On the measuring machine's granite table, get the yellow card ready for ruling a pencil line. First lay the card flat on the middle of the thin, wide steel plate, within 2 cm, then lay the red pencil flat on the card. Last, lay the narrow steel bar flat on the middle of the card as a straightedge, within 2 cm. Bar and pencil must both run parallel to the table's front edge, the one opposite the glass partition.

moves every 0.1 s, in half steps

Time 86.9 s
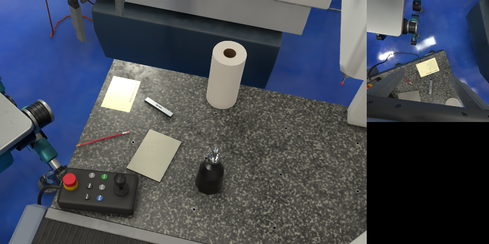C554 R452716485500600500567500574128e373608476

R500500500500500500460
R502508499500506500460
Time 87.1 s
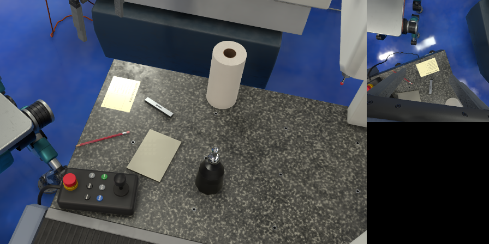C554 R452716485500600500567500574122e373608476

R503520497500514500460
R509542495500528500460
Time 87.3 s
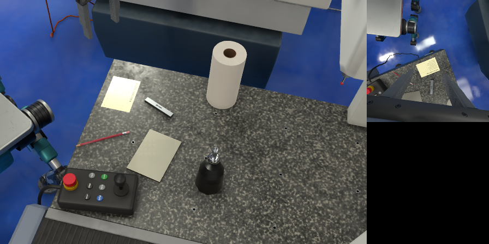C554 R452718485500600500570500571072e373608476

R513566491500544500460
R519586488500558500478
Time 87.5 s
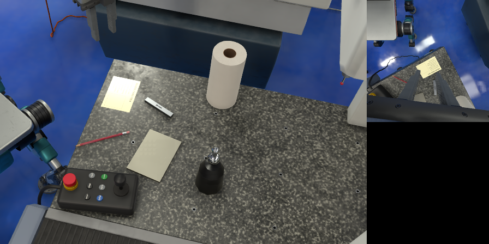C554 R453724484500600500580500560040e376611476

R521600487500566500500
R524606484500572500500
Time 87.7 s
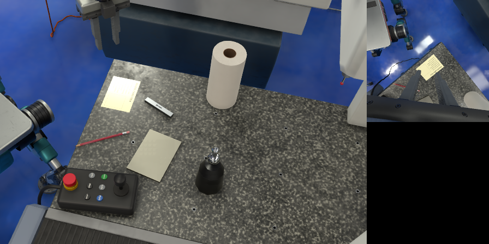C554 R455733483499600500590500543039e380615478

R524610484500572500500
R524616484499572498500
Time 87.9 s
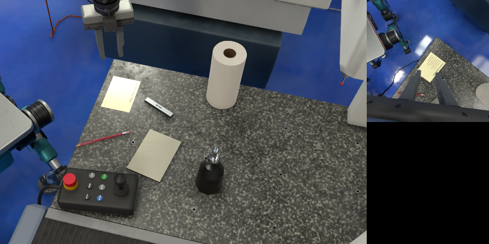C554 R458743481499600500598501521039e385620479

R522620486499572498500
R519616486499564498500
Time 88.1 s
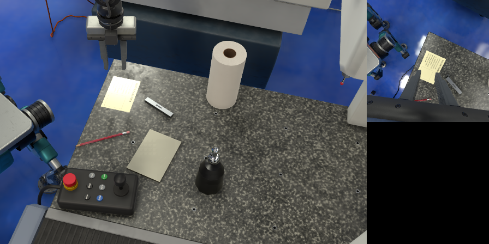C554 R459754480499600500600501500039e390626481

R516606488500554497500
R511584491500536497500
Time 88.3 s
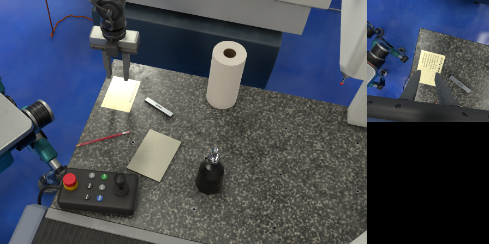C554 R461763479500600500599500484039e394633482

R506560498502520499500
R504536499500510500500
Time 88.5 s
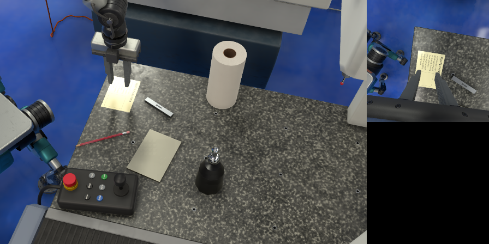C554 R461768479500600500598500479039e396637482

hold
hold
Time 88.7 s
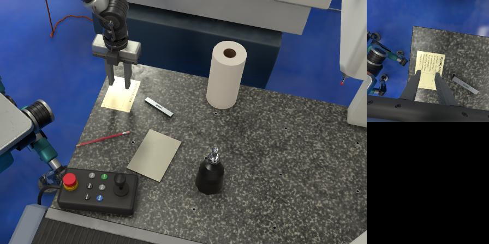C554 R461769479500600500597500477039e397639483

hold
R500516497
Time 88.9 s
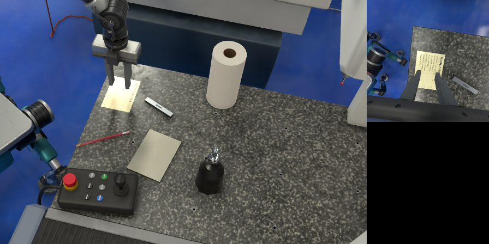C554 R461769479500600500597500477039e397639483

R502532499
R502548499
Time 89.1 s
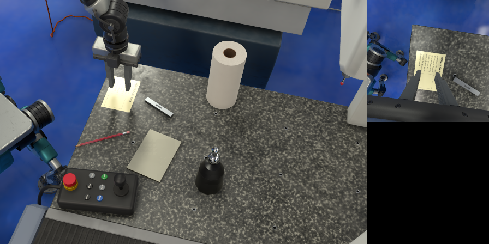C554 R462771479500600500597500477039e398640482

R502552499
R499542498
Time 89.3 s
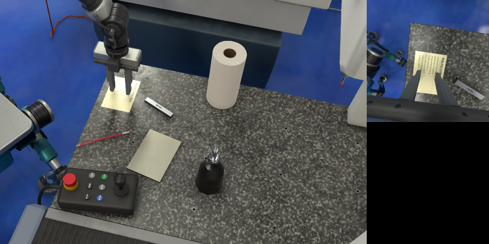C554 R462776479499600500597501477039e399644482

R501530502
R505514514
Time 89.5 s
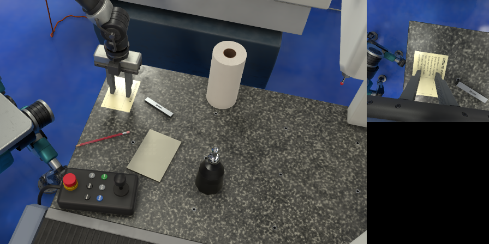C554 R462779478500600500597500477039e400646482

R509506532
R512506559
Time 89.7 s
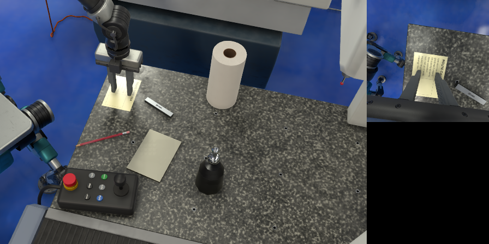C554 R462779480500600500597500477039e400646483

R516506579
R519506588
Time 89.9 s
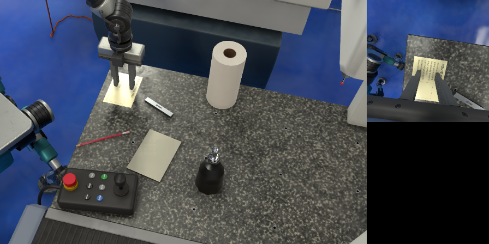C554 R464779486500600500597500477039e400647487

R521506591
R520506592
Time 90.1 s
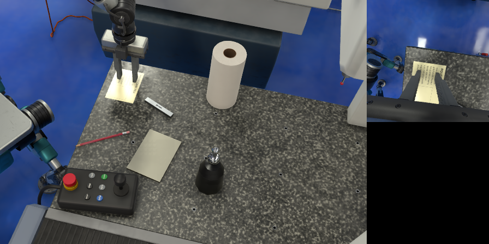C554 R466779494500600500597500477039e400650492

R517506586
R514506570
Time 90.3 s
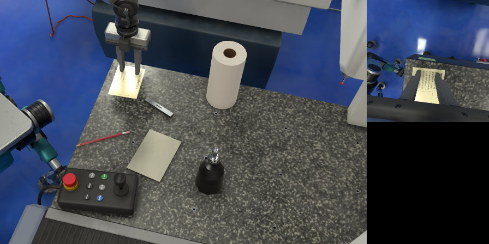C554 R468779503500600500597500477039e400652496

R511504549
R505506530
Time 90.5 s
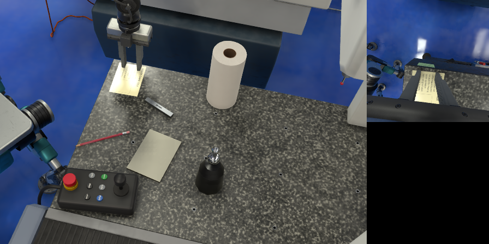C554 R468779507500600500597500477039e400654498

hold
hold
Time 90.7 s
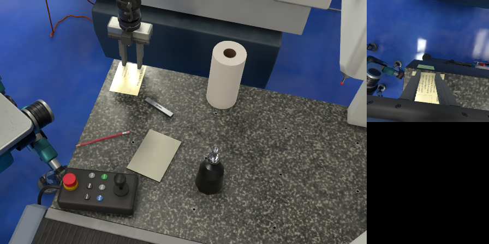C554 R469779508500600500597500477039e400654499

hold
R499494496
R497482484
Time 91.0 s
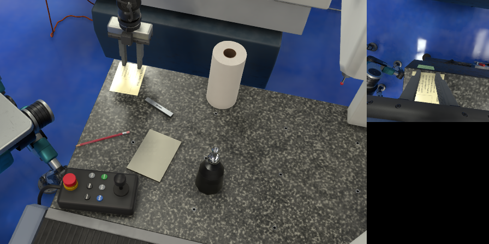C554 R469779508500600500597500477040e400654499

R492478454
R488478426
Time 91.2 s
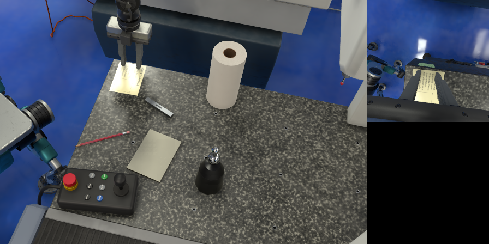C554 R468777506500600500597500477039e399652498

R482490401
R481498394
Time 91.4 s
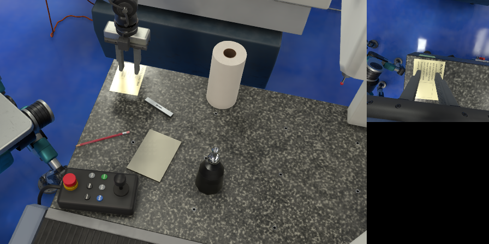C554 R467776500500600500597500477039e399649493

R482510407500500500500
R486518427
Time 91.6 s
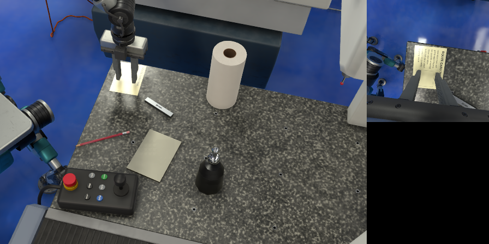C554 R465776489500600500597500477039e400647488

R491522457
R497520481
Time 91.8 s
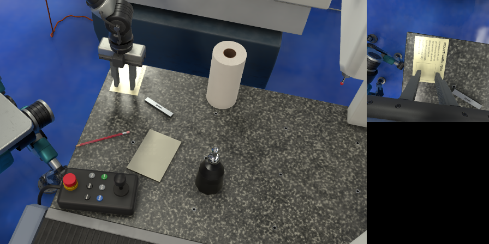C554 R464778484500600500597500477039e400647485

R501514504
R504506520
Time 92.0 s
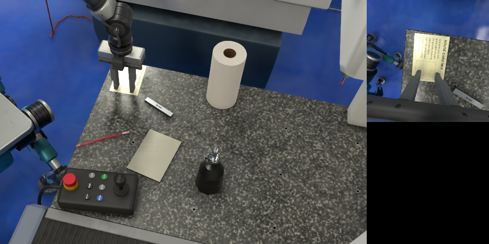C554 R464779483500600500597500477040e400648485

R507506532
R506506537
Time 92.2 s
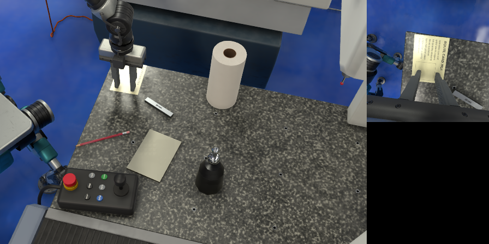C554 R465779485500600500597500477039e400648487

R507506539
R509506537
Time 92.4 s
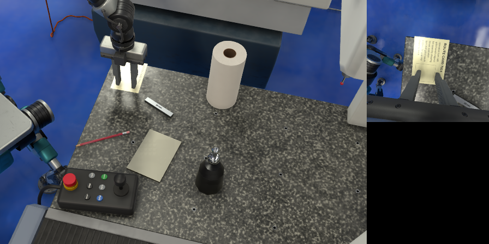C554 R465779488500600500597500477039e400649488

R507506539
R508506536
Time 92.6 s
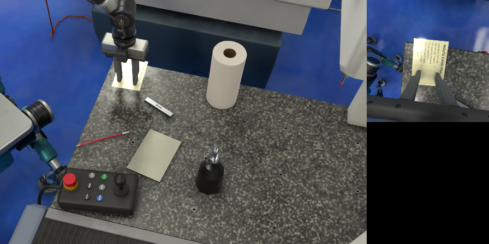C554 R466779492500600500597500477040e400650490

R506506534
R505506530
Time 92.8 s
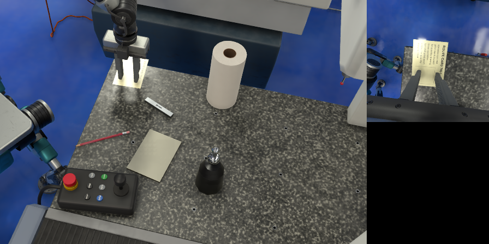C554 R467779494500600500597500477039e400651492

R504506520
hold
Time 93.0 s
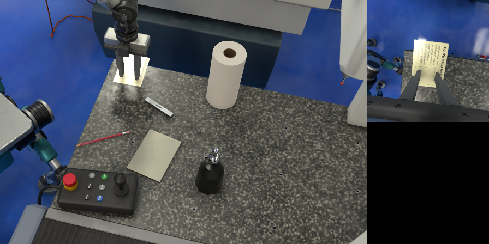C554 R467779496500600500597500477039e400651493

hold
hold
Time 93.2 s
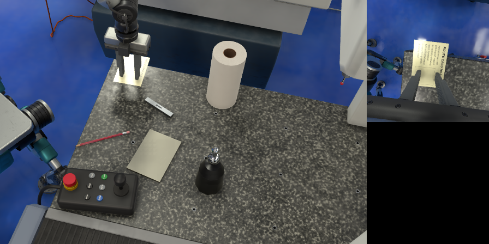C554 R467779497500600500597500477039e400651493

R502506511
R503506519
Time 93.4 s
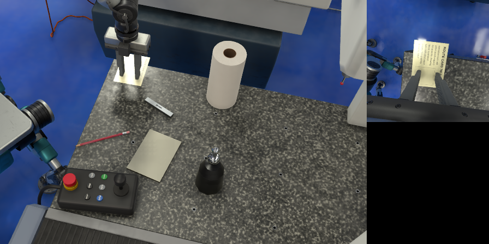C554 R468779498500600500597500477039e400652493

R504506526
R506504524
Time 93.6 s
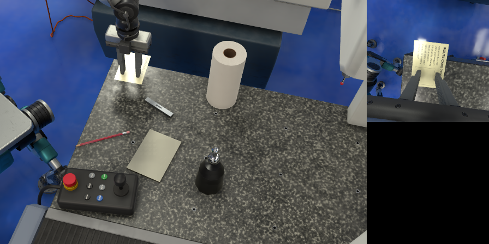C554 R468779500500600500597500477039e400652494

R504494520
R504484520500500500540
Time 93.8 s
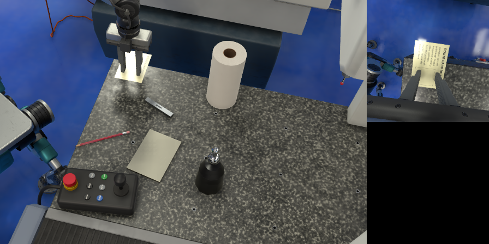C554 R468779501500600500597500477040e400653495

R507478539500498500540
R513482560500496500540
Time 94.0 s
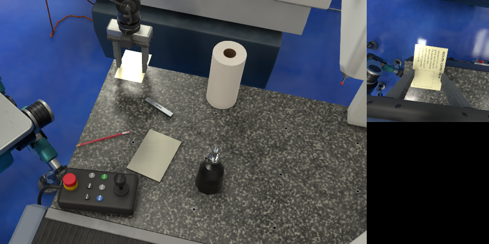C554 R469777504500600500597500478074e400652496

R512498572500496500529
R513512566500496500500
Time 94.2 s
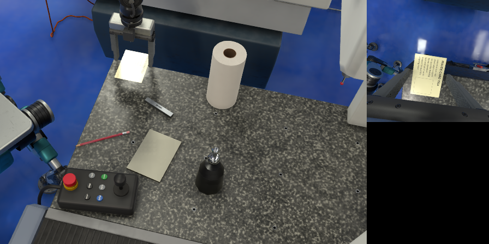C554 R470777511500600500598500479103e399654500

R510518545
R507520523
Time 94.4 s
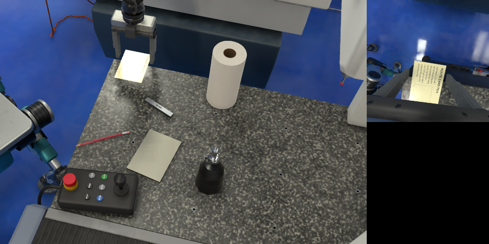C554 R471778515500600500598500480103e400657502

R504514507
hold
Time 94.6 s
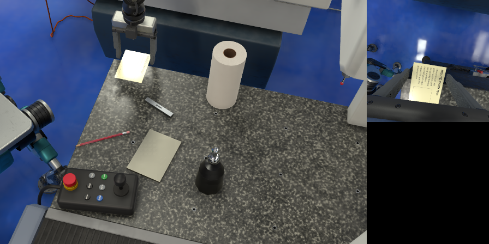C554 R471780516499600500598500480103e400659502

hold
R500500500500500500497
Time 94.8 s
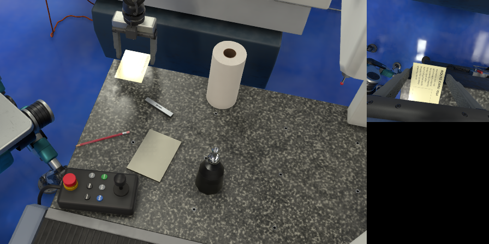C554 R471780516500600500598500480103e400659502

R500500500500500500496
R500500500500500500497
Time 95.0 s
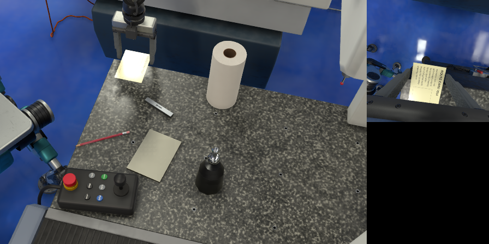C554 R471780516500600500598500480097e400659502

hold
R500500500500500500497
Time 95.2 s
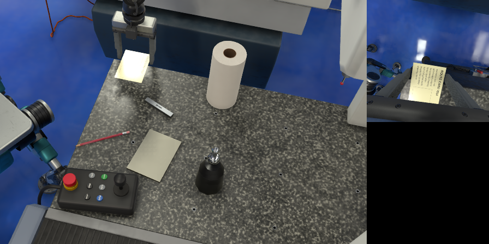C554 R471780516500600500598500480097e400659502

hold
R500500500500500500497
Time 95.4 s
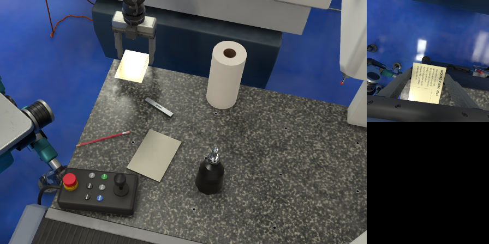C554 R471780516500600500598500480094e400659502

hold
R500500500500500500497
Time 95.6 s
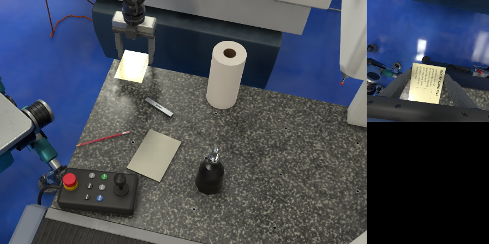C554 R471780516500600500598500480090e400659502

hold
R500500500500500500497
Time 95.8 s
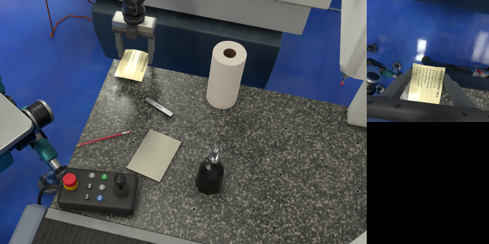C554 R471780516500600500598500480086e400659502

hold
hold
hold
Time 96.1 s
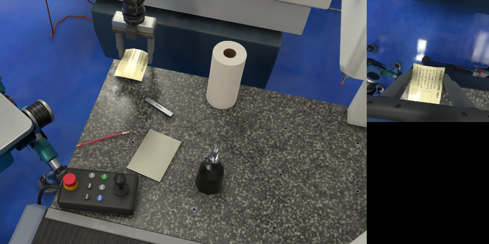C554 R471780516500600500598500480086e400659502

R500482497
R502462490
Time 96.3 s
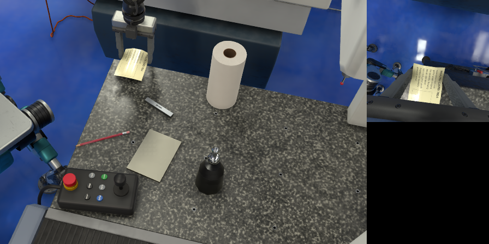C554 R471779516500600500598500480086e400659502

R508442466500502500500
R514438437500504500500
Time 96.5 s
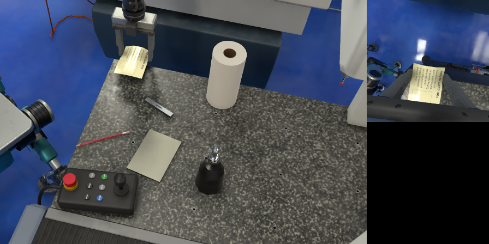C554 R472773513500600500598500480086e399655501

R521450406500508500500
R526468387500510500500
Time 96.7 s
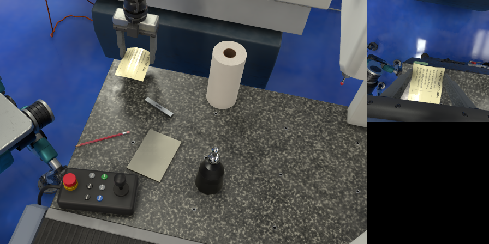C554 R474769504500600500597500477086e399652497

R528488377500510500500
R531496374500510500500
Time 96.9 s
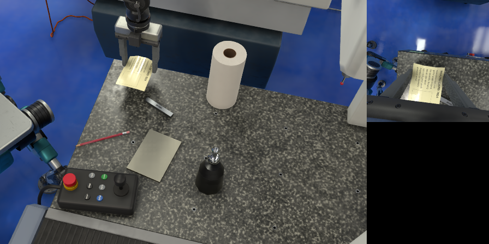C554 R477768493500600500597500474086e401651492

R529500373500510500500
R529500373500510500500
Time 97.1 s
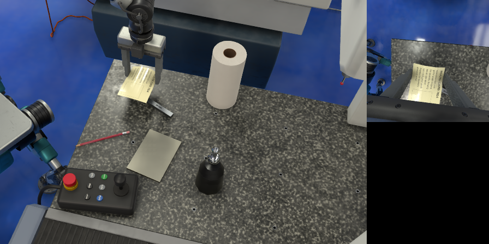C554 R479768482500600500596500471086e402653486

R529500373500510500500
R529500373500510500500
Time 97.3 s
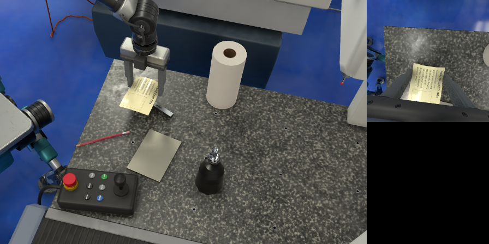C554 R482768471500600500595500468086e403656479

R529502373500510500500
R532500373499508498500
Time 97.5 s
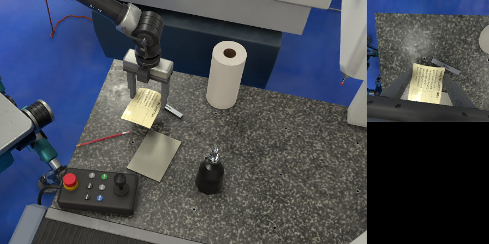C554 R485768460500600500594500465086e405661473

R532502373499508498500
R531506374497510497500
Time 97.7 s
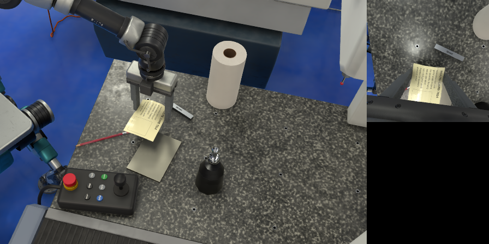C554 R488768449500600500593500463086e405667466

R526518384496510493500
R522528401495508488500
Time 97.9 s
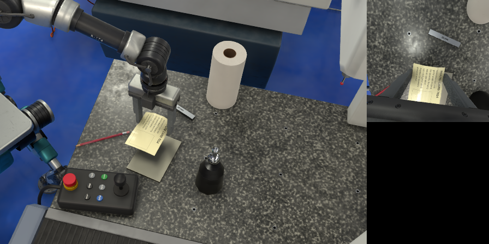C554 R490769439502600499592498460086e405676460

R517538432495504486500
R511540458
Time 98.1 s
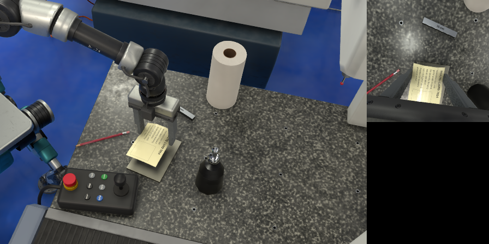C554 R491772434505600498591495459086e405679456

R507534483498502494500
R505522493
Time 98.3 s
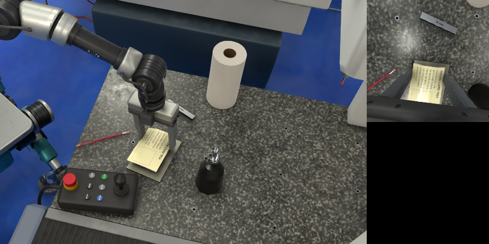C554 R491775431507600497591492459086e404681455

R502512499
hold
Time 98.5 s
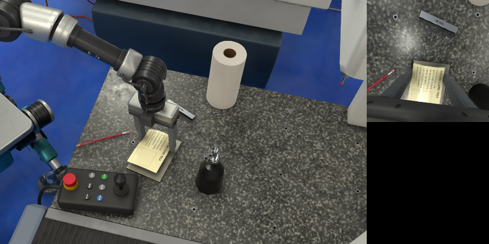C554 R492776431507600497591492459086e404682455

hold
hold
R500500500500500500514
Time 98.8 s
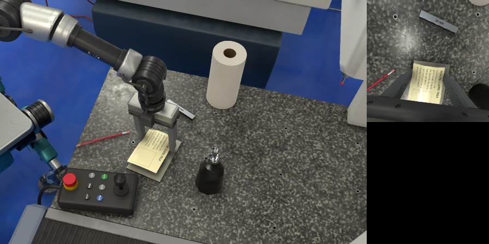C554 R492777431508600497591492459086e404682455

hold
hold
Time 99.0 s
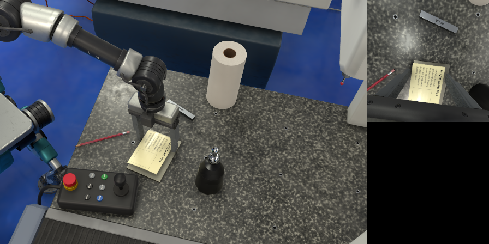C554 R492777431508600497591492459098e404682455

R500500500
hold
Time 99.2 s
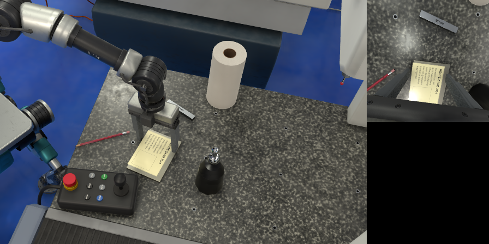C554 R492777431508600497591492459100e404682455

hold
R497484500501502502500
R489470502501506504500
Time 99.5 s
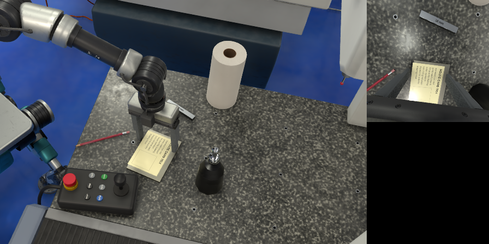C554 R492776431507600497591492458100e404682455

R461458505505522509500
R430460508506538513460
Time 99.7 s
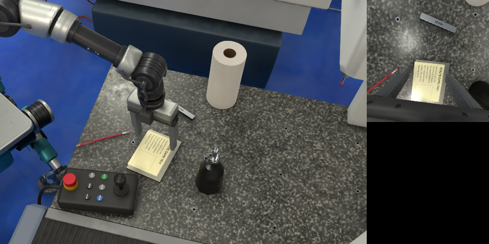C554 R490773432505600498589494455100e405676456

R406470508506552510460
R397484511504556507460
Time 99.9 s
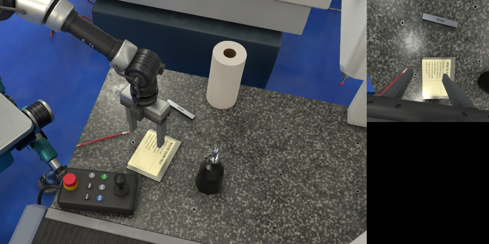C554 R484770432502600499584498445083e404664458

R389494510503560503460
R380500509501564502466
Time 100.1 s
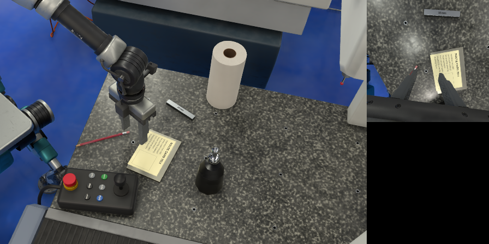C554 R473769433501600500570499428060e402653460

R382502511501564502500
R393506512500558503500
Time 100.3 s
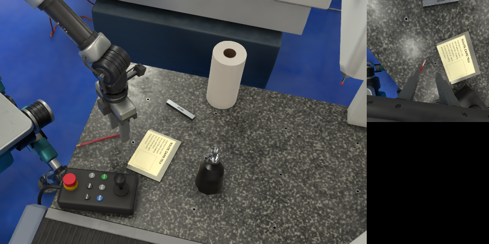C554 R463769434501600500554500416034e399644463

R417512506500544503500
R446518505500528503500
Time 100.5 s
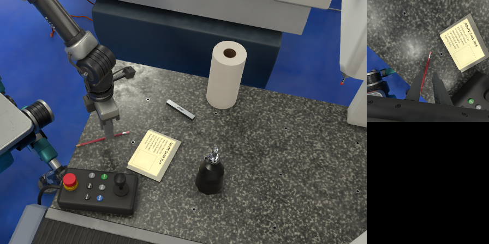C554 R454770435501600500540500409026e397639465

R470518502500516503500
hold
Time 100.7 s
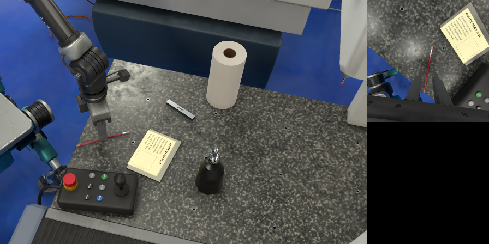C554 R451771435500600500535500406026e396638465

R496504501
R499500498500500500500
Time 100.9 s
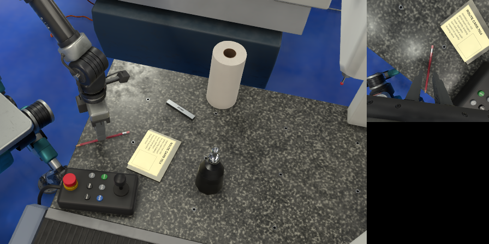C554 R451772435500600500534500406026e396638465

R500500500
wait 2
R500514500
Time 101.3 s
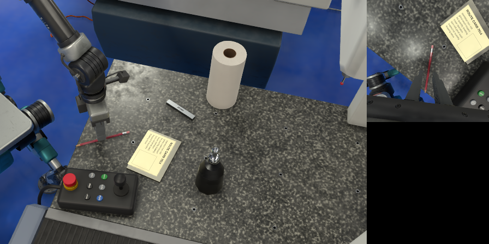C554 R451772435500600500534500406026e396638465

R500526500
R500536500
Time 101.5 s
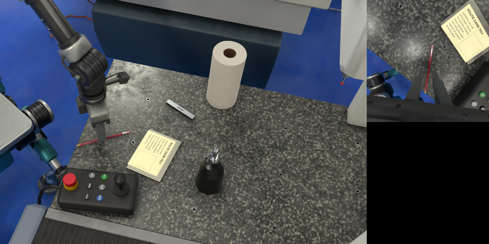C554 R451774435500600500534500406026e397640465

R500534500
R502526499
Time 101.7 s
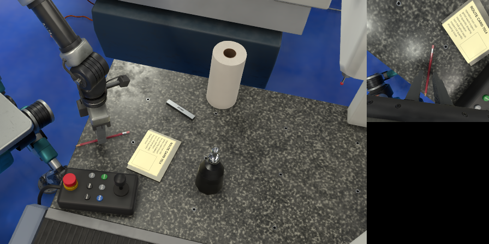C554 R451776435500600500534500406026e398642465

R500518497
hold
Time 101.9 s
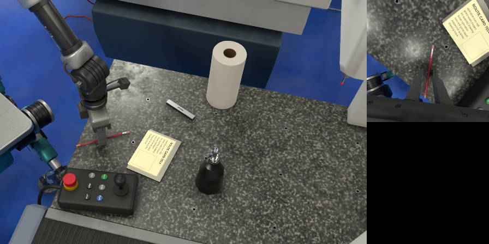C554 R451779435500600500534500406026e399643464

R500502500
hold
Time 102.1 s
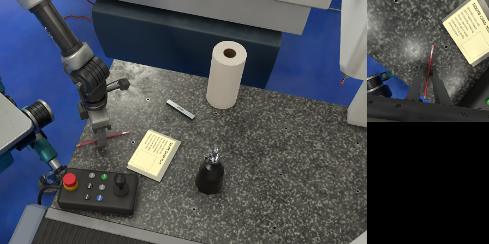C554 R451779435500600500534500406026e399643464

R500500500500500500474
hold
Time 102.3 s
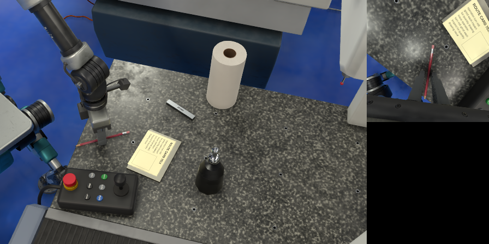C554 R451779435500600500534500406009e399643464

hold
hold
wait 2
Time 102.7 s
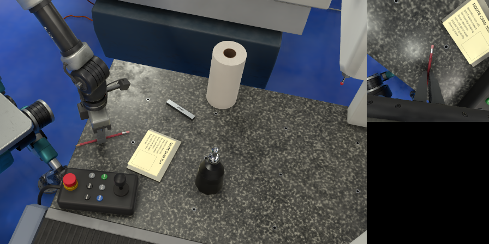C554 R451779435500600500534500406005e399643464

R503482500500498500500
R510462496500490500500
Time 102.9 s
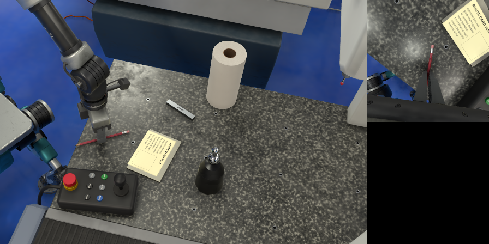C554 R451778435500600500535500406005e399643464

R532450491500470500500
R552452483500450500500
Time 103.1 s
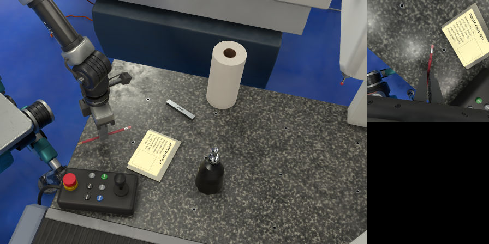C554 R454773434500600500543500410005e398641464

R571466478500432500500
R578480477500424500500
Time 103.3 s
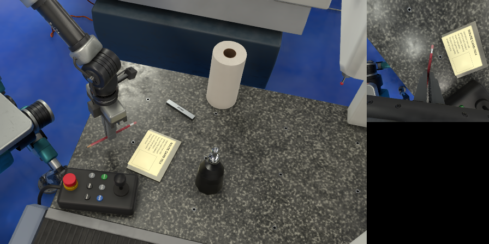C554 R460770432500600500562500421005e398642462

R582494475500420500500
R581502474500422500500
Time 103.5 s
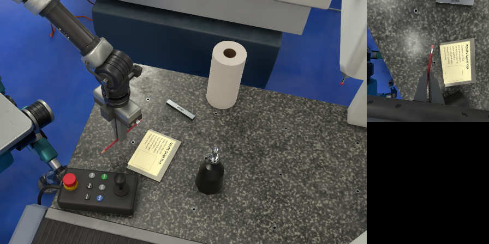C554 R467769430499600500579500439005e400648459

R577512475500426500500
R569520479502434499500
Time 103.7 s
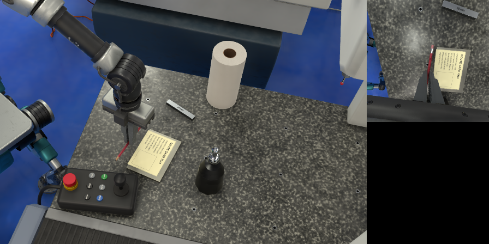C554 R473770428499600500588501453005e401656455

R552530483500450497500
R536536487500466497500
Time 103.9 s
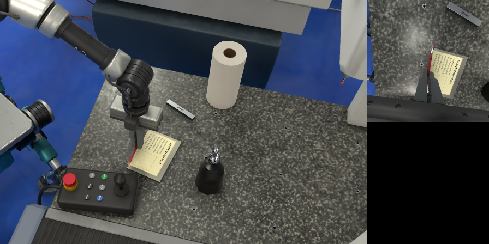C554 R478773426499600500596501472005e403665453

R522532494500482497500
R510524499
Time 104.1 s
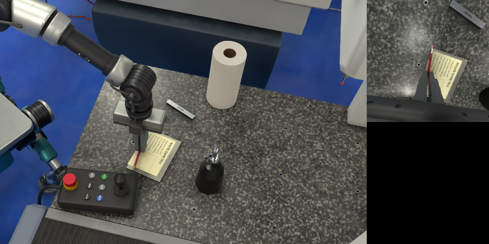C554 R480776426500600500597500477005e403670451

R504512499
hold
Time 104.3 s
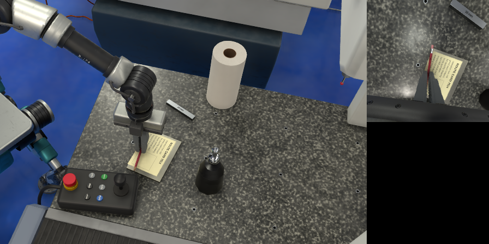C554 R480777426500600500597500477005e403672451

hold
hold
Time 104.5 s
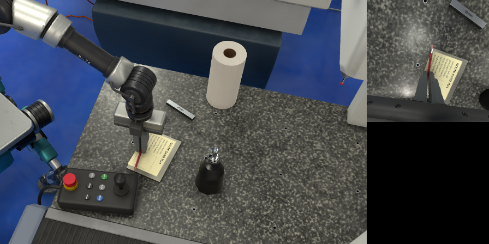C554 R480777426500600500597500477005e403672451

R500500500500500500510
R500500500500500500509
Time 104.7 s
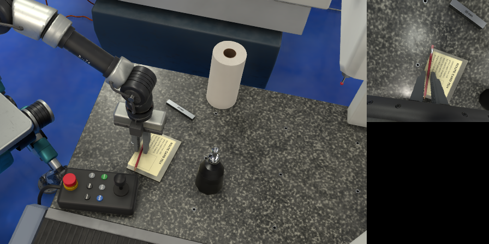C554 R480777426500600500597500477014e403672451

hold
hold
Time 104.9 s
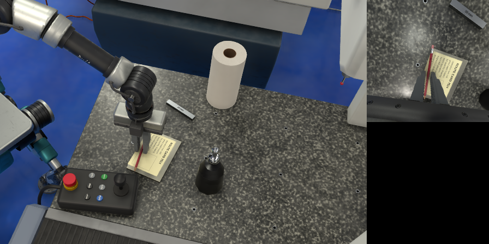C554 R480777426500600500597500477014e403672451

hold
hold
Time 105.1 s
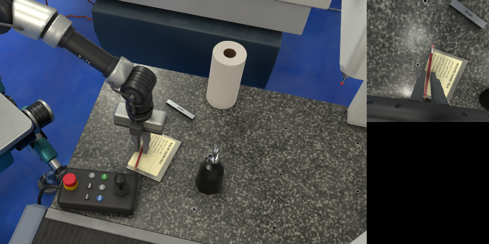C554 R480777426500600500597500477014e403672451

hold
R501482504498496501500
R506466510497490500521
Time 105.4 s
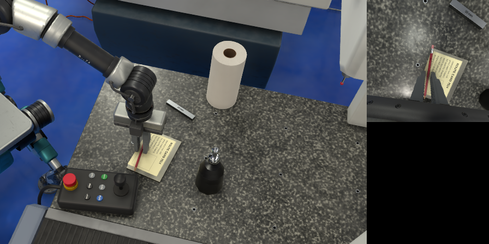C554 R480777426500600500597500477014e403672451

R522454534493472501500
R537456558487452501500
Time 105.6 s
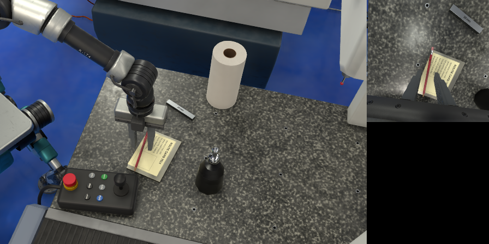C554 R482772428500600499599499483035e403669453

R550470581483436502500
R555482587480426499500
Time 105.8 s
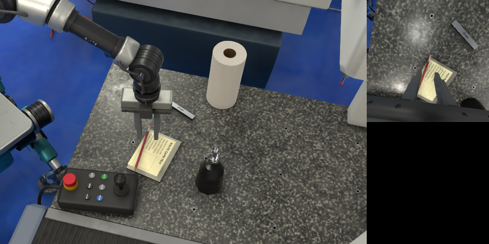C554 R486769434501600494600499502035e405669458

R558494590479424497500
R561496593479422494500
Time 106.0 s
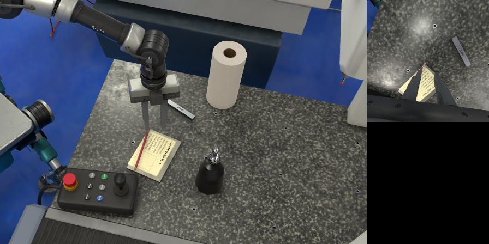C554 R491768442503599488597500525035e406671464

R561498593482424492500
R558500590484424490500
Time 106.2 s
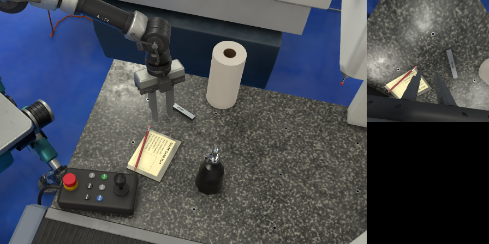C554 R496768450509598483588500547035e406672470

R553502581485432489500
R544506571488442489500
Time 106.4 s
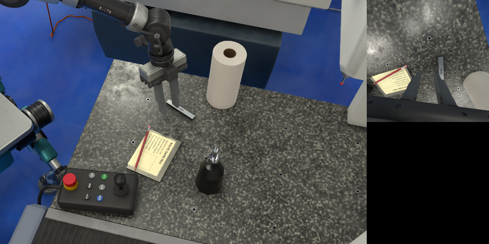C554 R501768458516597482576500565035e406672475

R531512550493460492500
R519516531496474495500
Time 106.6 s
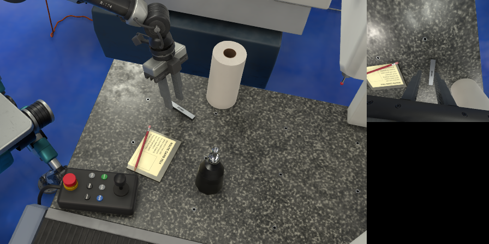C554 R504769463521596482566500575035e406671477

R512514514
R505508506
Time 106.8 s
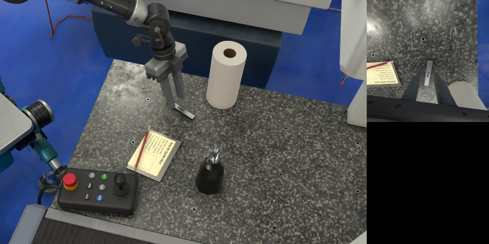C554 R505770465522596482562500578035e406673478

hold
hold
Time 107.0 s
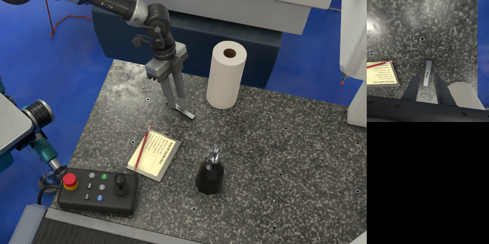C554 R505771465523596482561500579035e406673478

R500512500
R500526500
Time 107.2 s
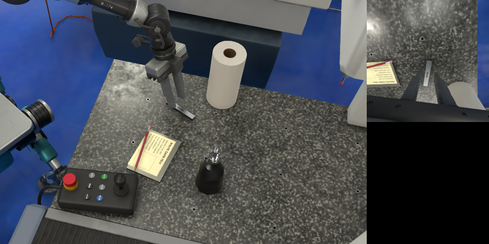C554 R505771465523596482561500579035e406674478

R497534500
R499534498
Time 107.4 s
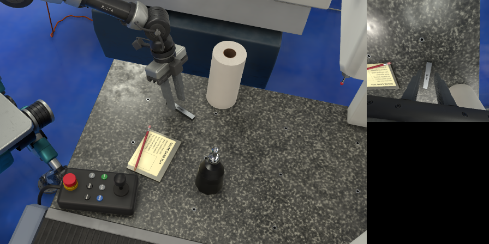C554 R505774465522596482562500579035e406676478

R500524500
R500518500
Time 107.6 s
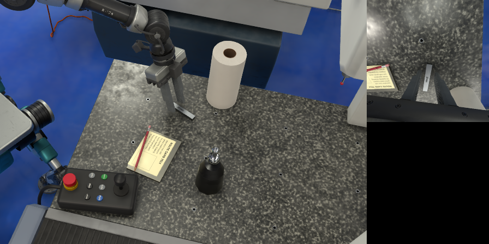C554 R505777465523596482562500579035e406678478

R500510500
hold
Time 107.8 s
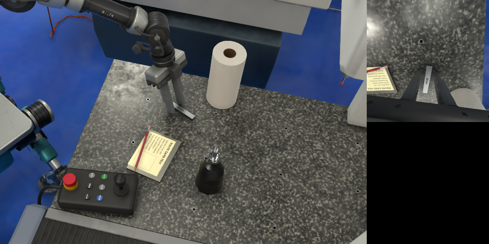C554 R505778465523596482562500579035e406679478

hold
R500500500500498500465
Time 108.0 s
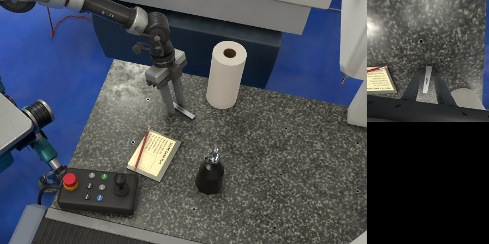C554 R505778465523596482562500579035e406679478

hold
hold
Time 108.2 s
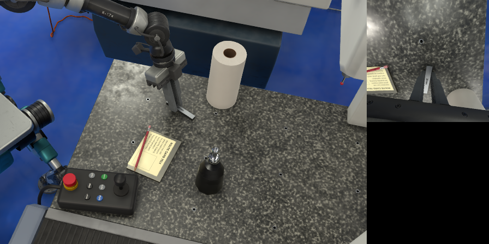C554 R505778465523596482561500579014e406679478

hold
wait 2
R500482497502504499500
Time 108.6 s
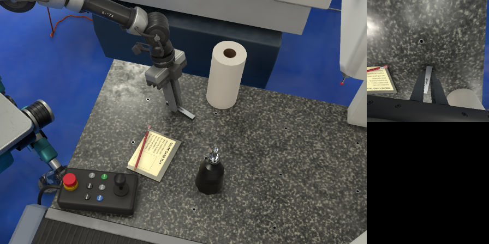C554 R505778465523596482561500579014e406679478

R498464491502508499500
R489446470499526498500
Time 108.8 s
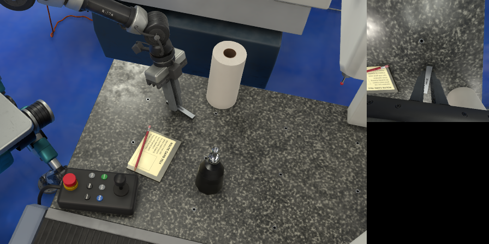C554 R505776465523596482562500578014e406676478

R475444447500546500500
R466460428500564500500
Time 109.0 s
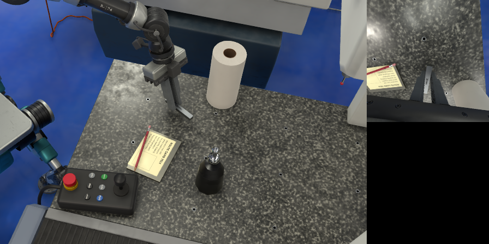C554 R504772462521596480568500573014e406672477

R463474418500572500500
R461492414498576501500
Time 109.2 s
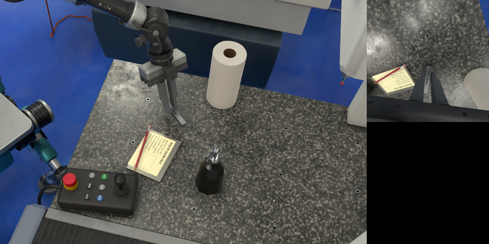C554 R501769456517596477581500558014e406671476

R462496411498576501500
R460500412499576498500
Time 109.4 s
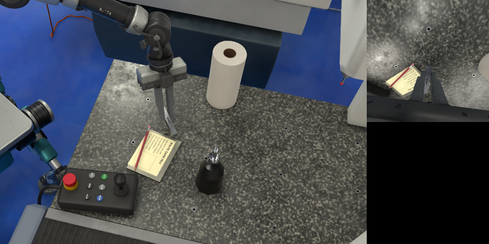C554 R497768446509596473595500532014e406675473

R461502417500574494500
R465510421499568493500
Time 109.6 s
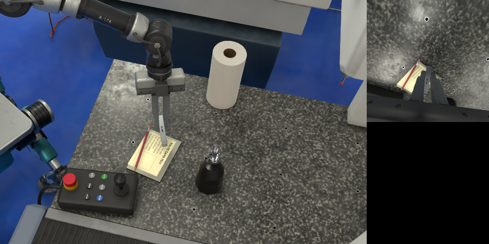C554 R493768439504596471600499510014e406677470

R469520431498560491500
R476532449498544491500
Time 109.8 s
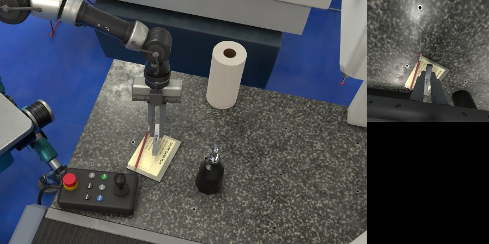C554 R490770432500596471599497490014e406680466

R485536468498530491500
R493532483
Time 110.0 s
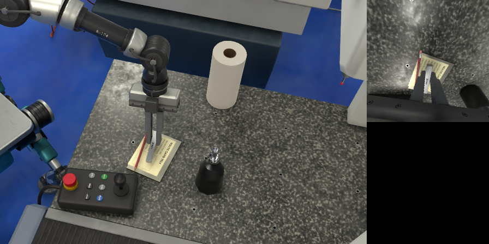C554 R489772429500595470598494481014e406681465

R498522494
hold
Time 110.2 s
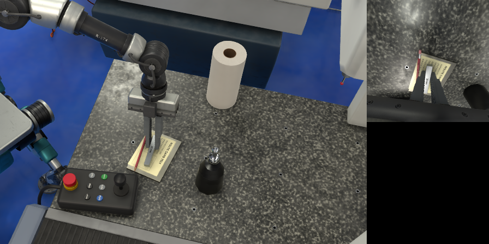C554 R488775428500595470597493477014e406682465

R500502500
hold
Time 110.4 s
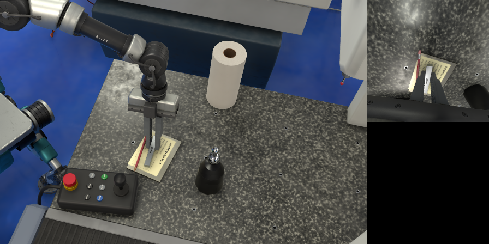C554 R489776427500595470597493477014e406683465

hold
hold
hold
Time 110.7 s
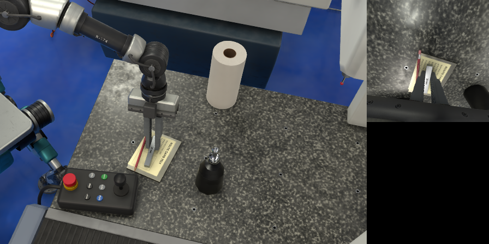C554 R489776428500595470597493477014e406682465

R500502500500500500510
R500502500500500500508
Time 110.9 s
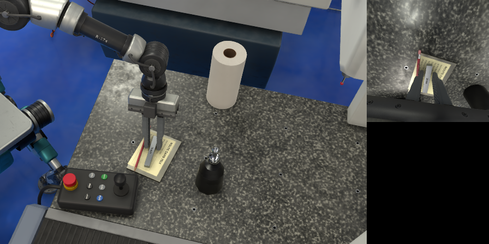C554 R489776428500595470597493477024e406682465

hold
hold
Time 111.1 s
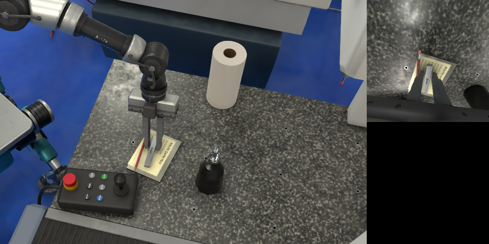C554 R489776427500595470597493477022e406683465

R500498500
R500482500
R500460500500500503500
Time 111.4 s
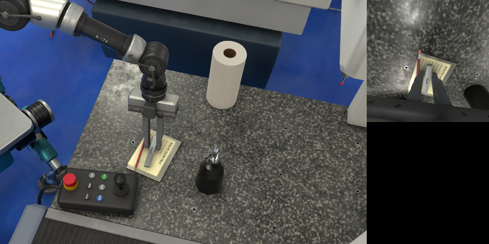C554 R488776427500595470597493477022e406682465

R501428502501500504500
R500404500501500504540
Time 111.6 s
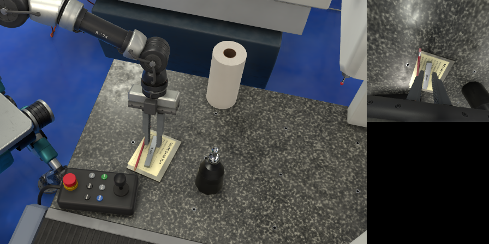C554 R489770428499595470597494477022e406680465

R500392500501500504540
R498396501501500504540
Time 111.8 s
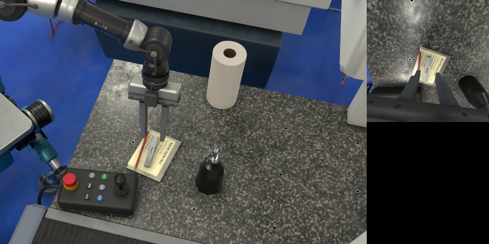C554 R489761427498596471597495477052e406674465

R498420501501500504527
R497442500
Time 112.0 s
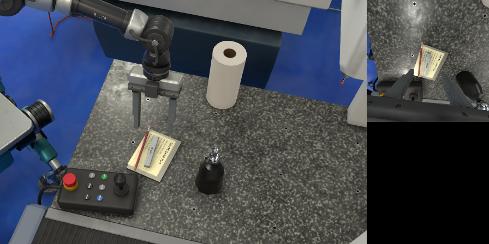C554 R489753428497596471597496477079e406671464

R499470498
R499486498
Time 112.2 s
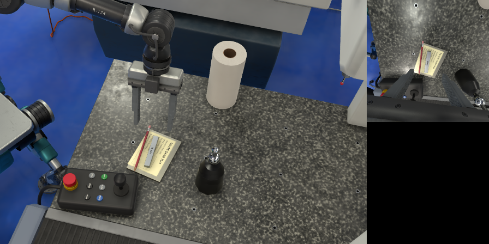C554 R489749428496596471597497478079e405669464

hold
hold
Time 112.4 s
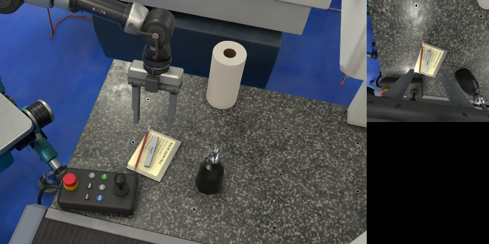C554 R489749428496596471597497478079e405669464

hold
hold
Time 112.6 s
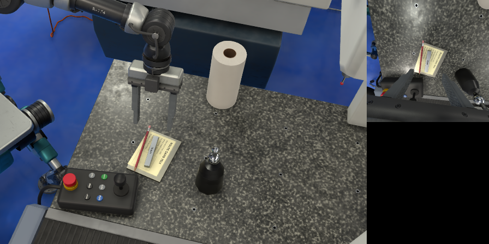C554 R489749427496596471597497477079e405669464

hold
hold
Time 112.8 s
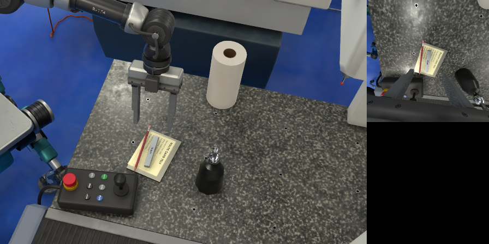C554 R488749427496596471597497477079e405669464

hold
hold
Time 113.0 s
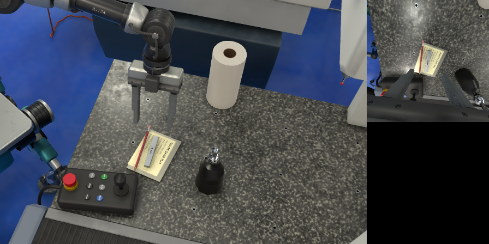C554 R488749427496596471597497477079e405669464

done
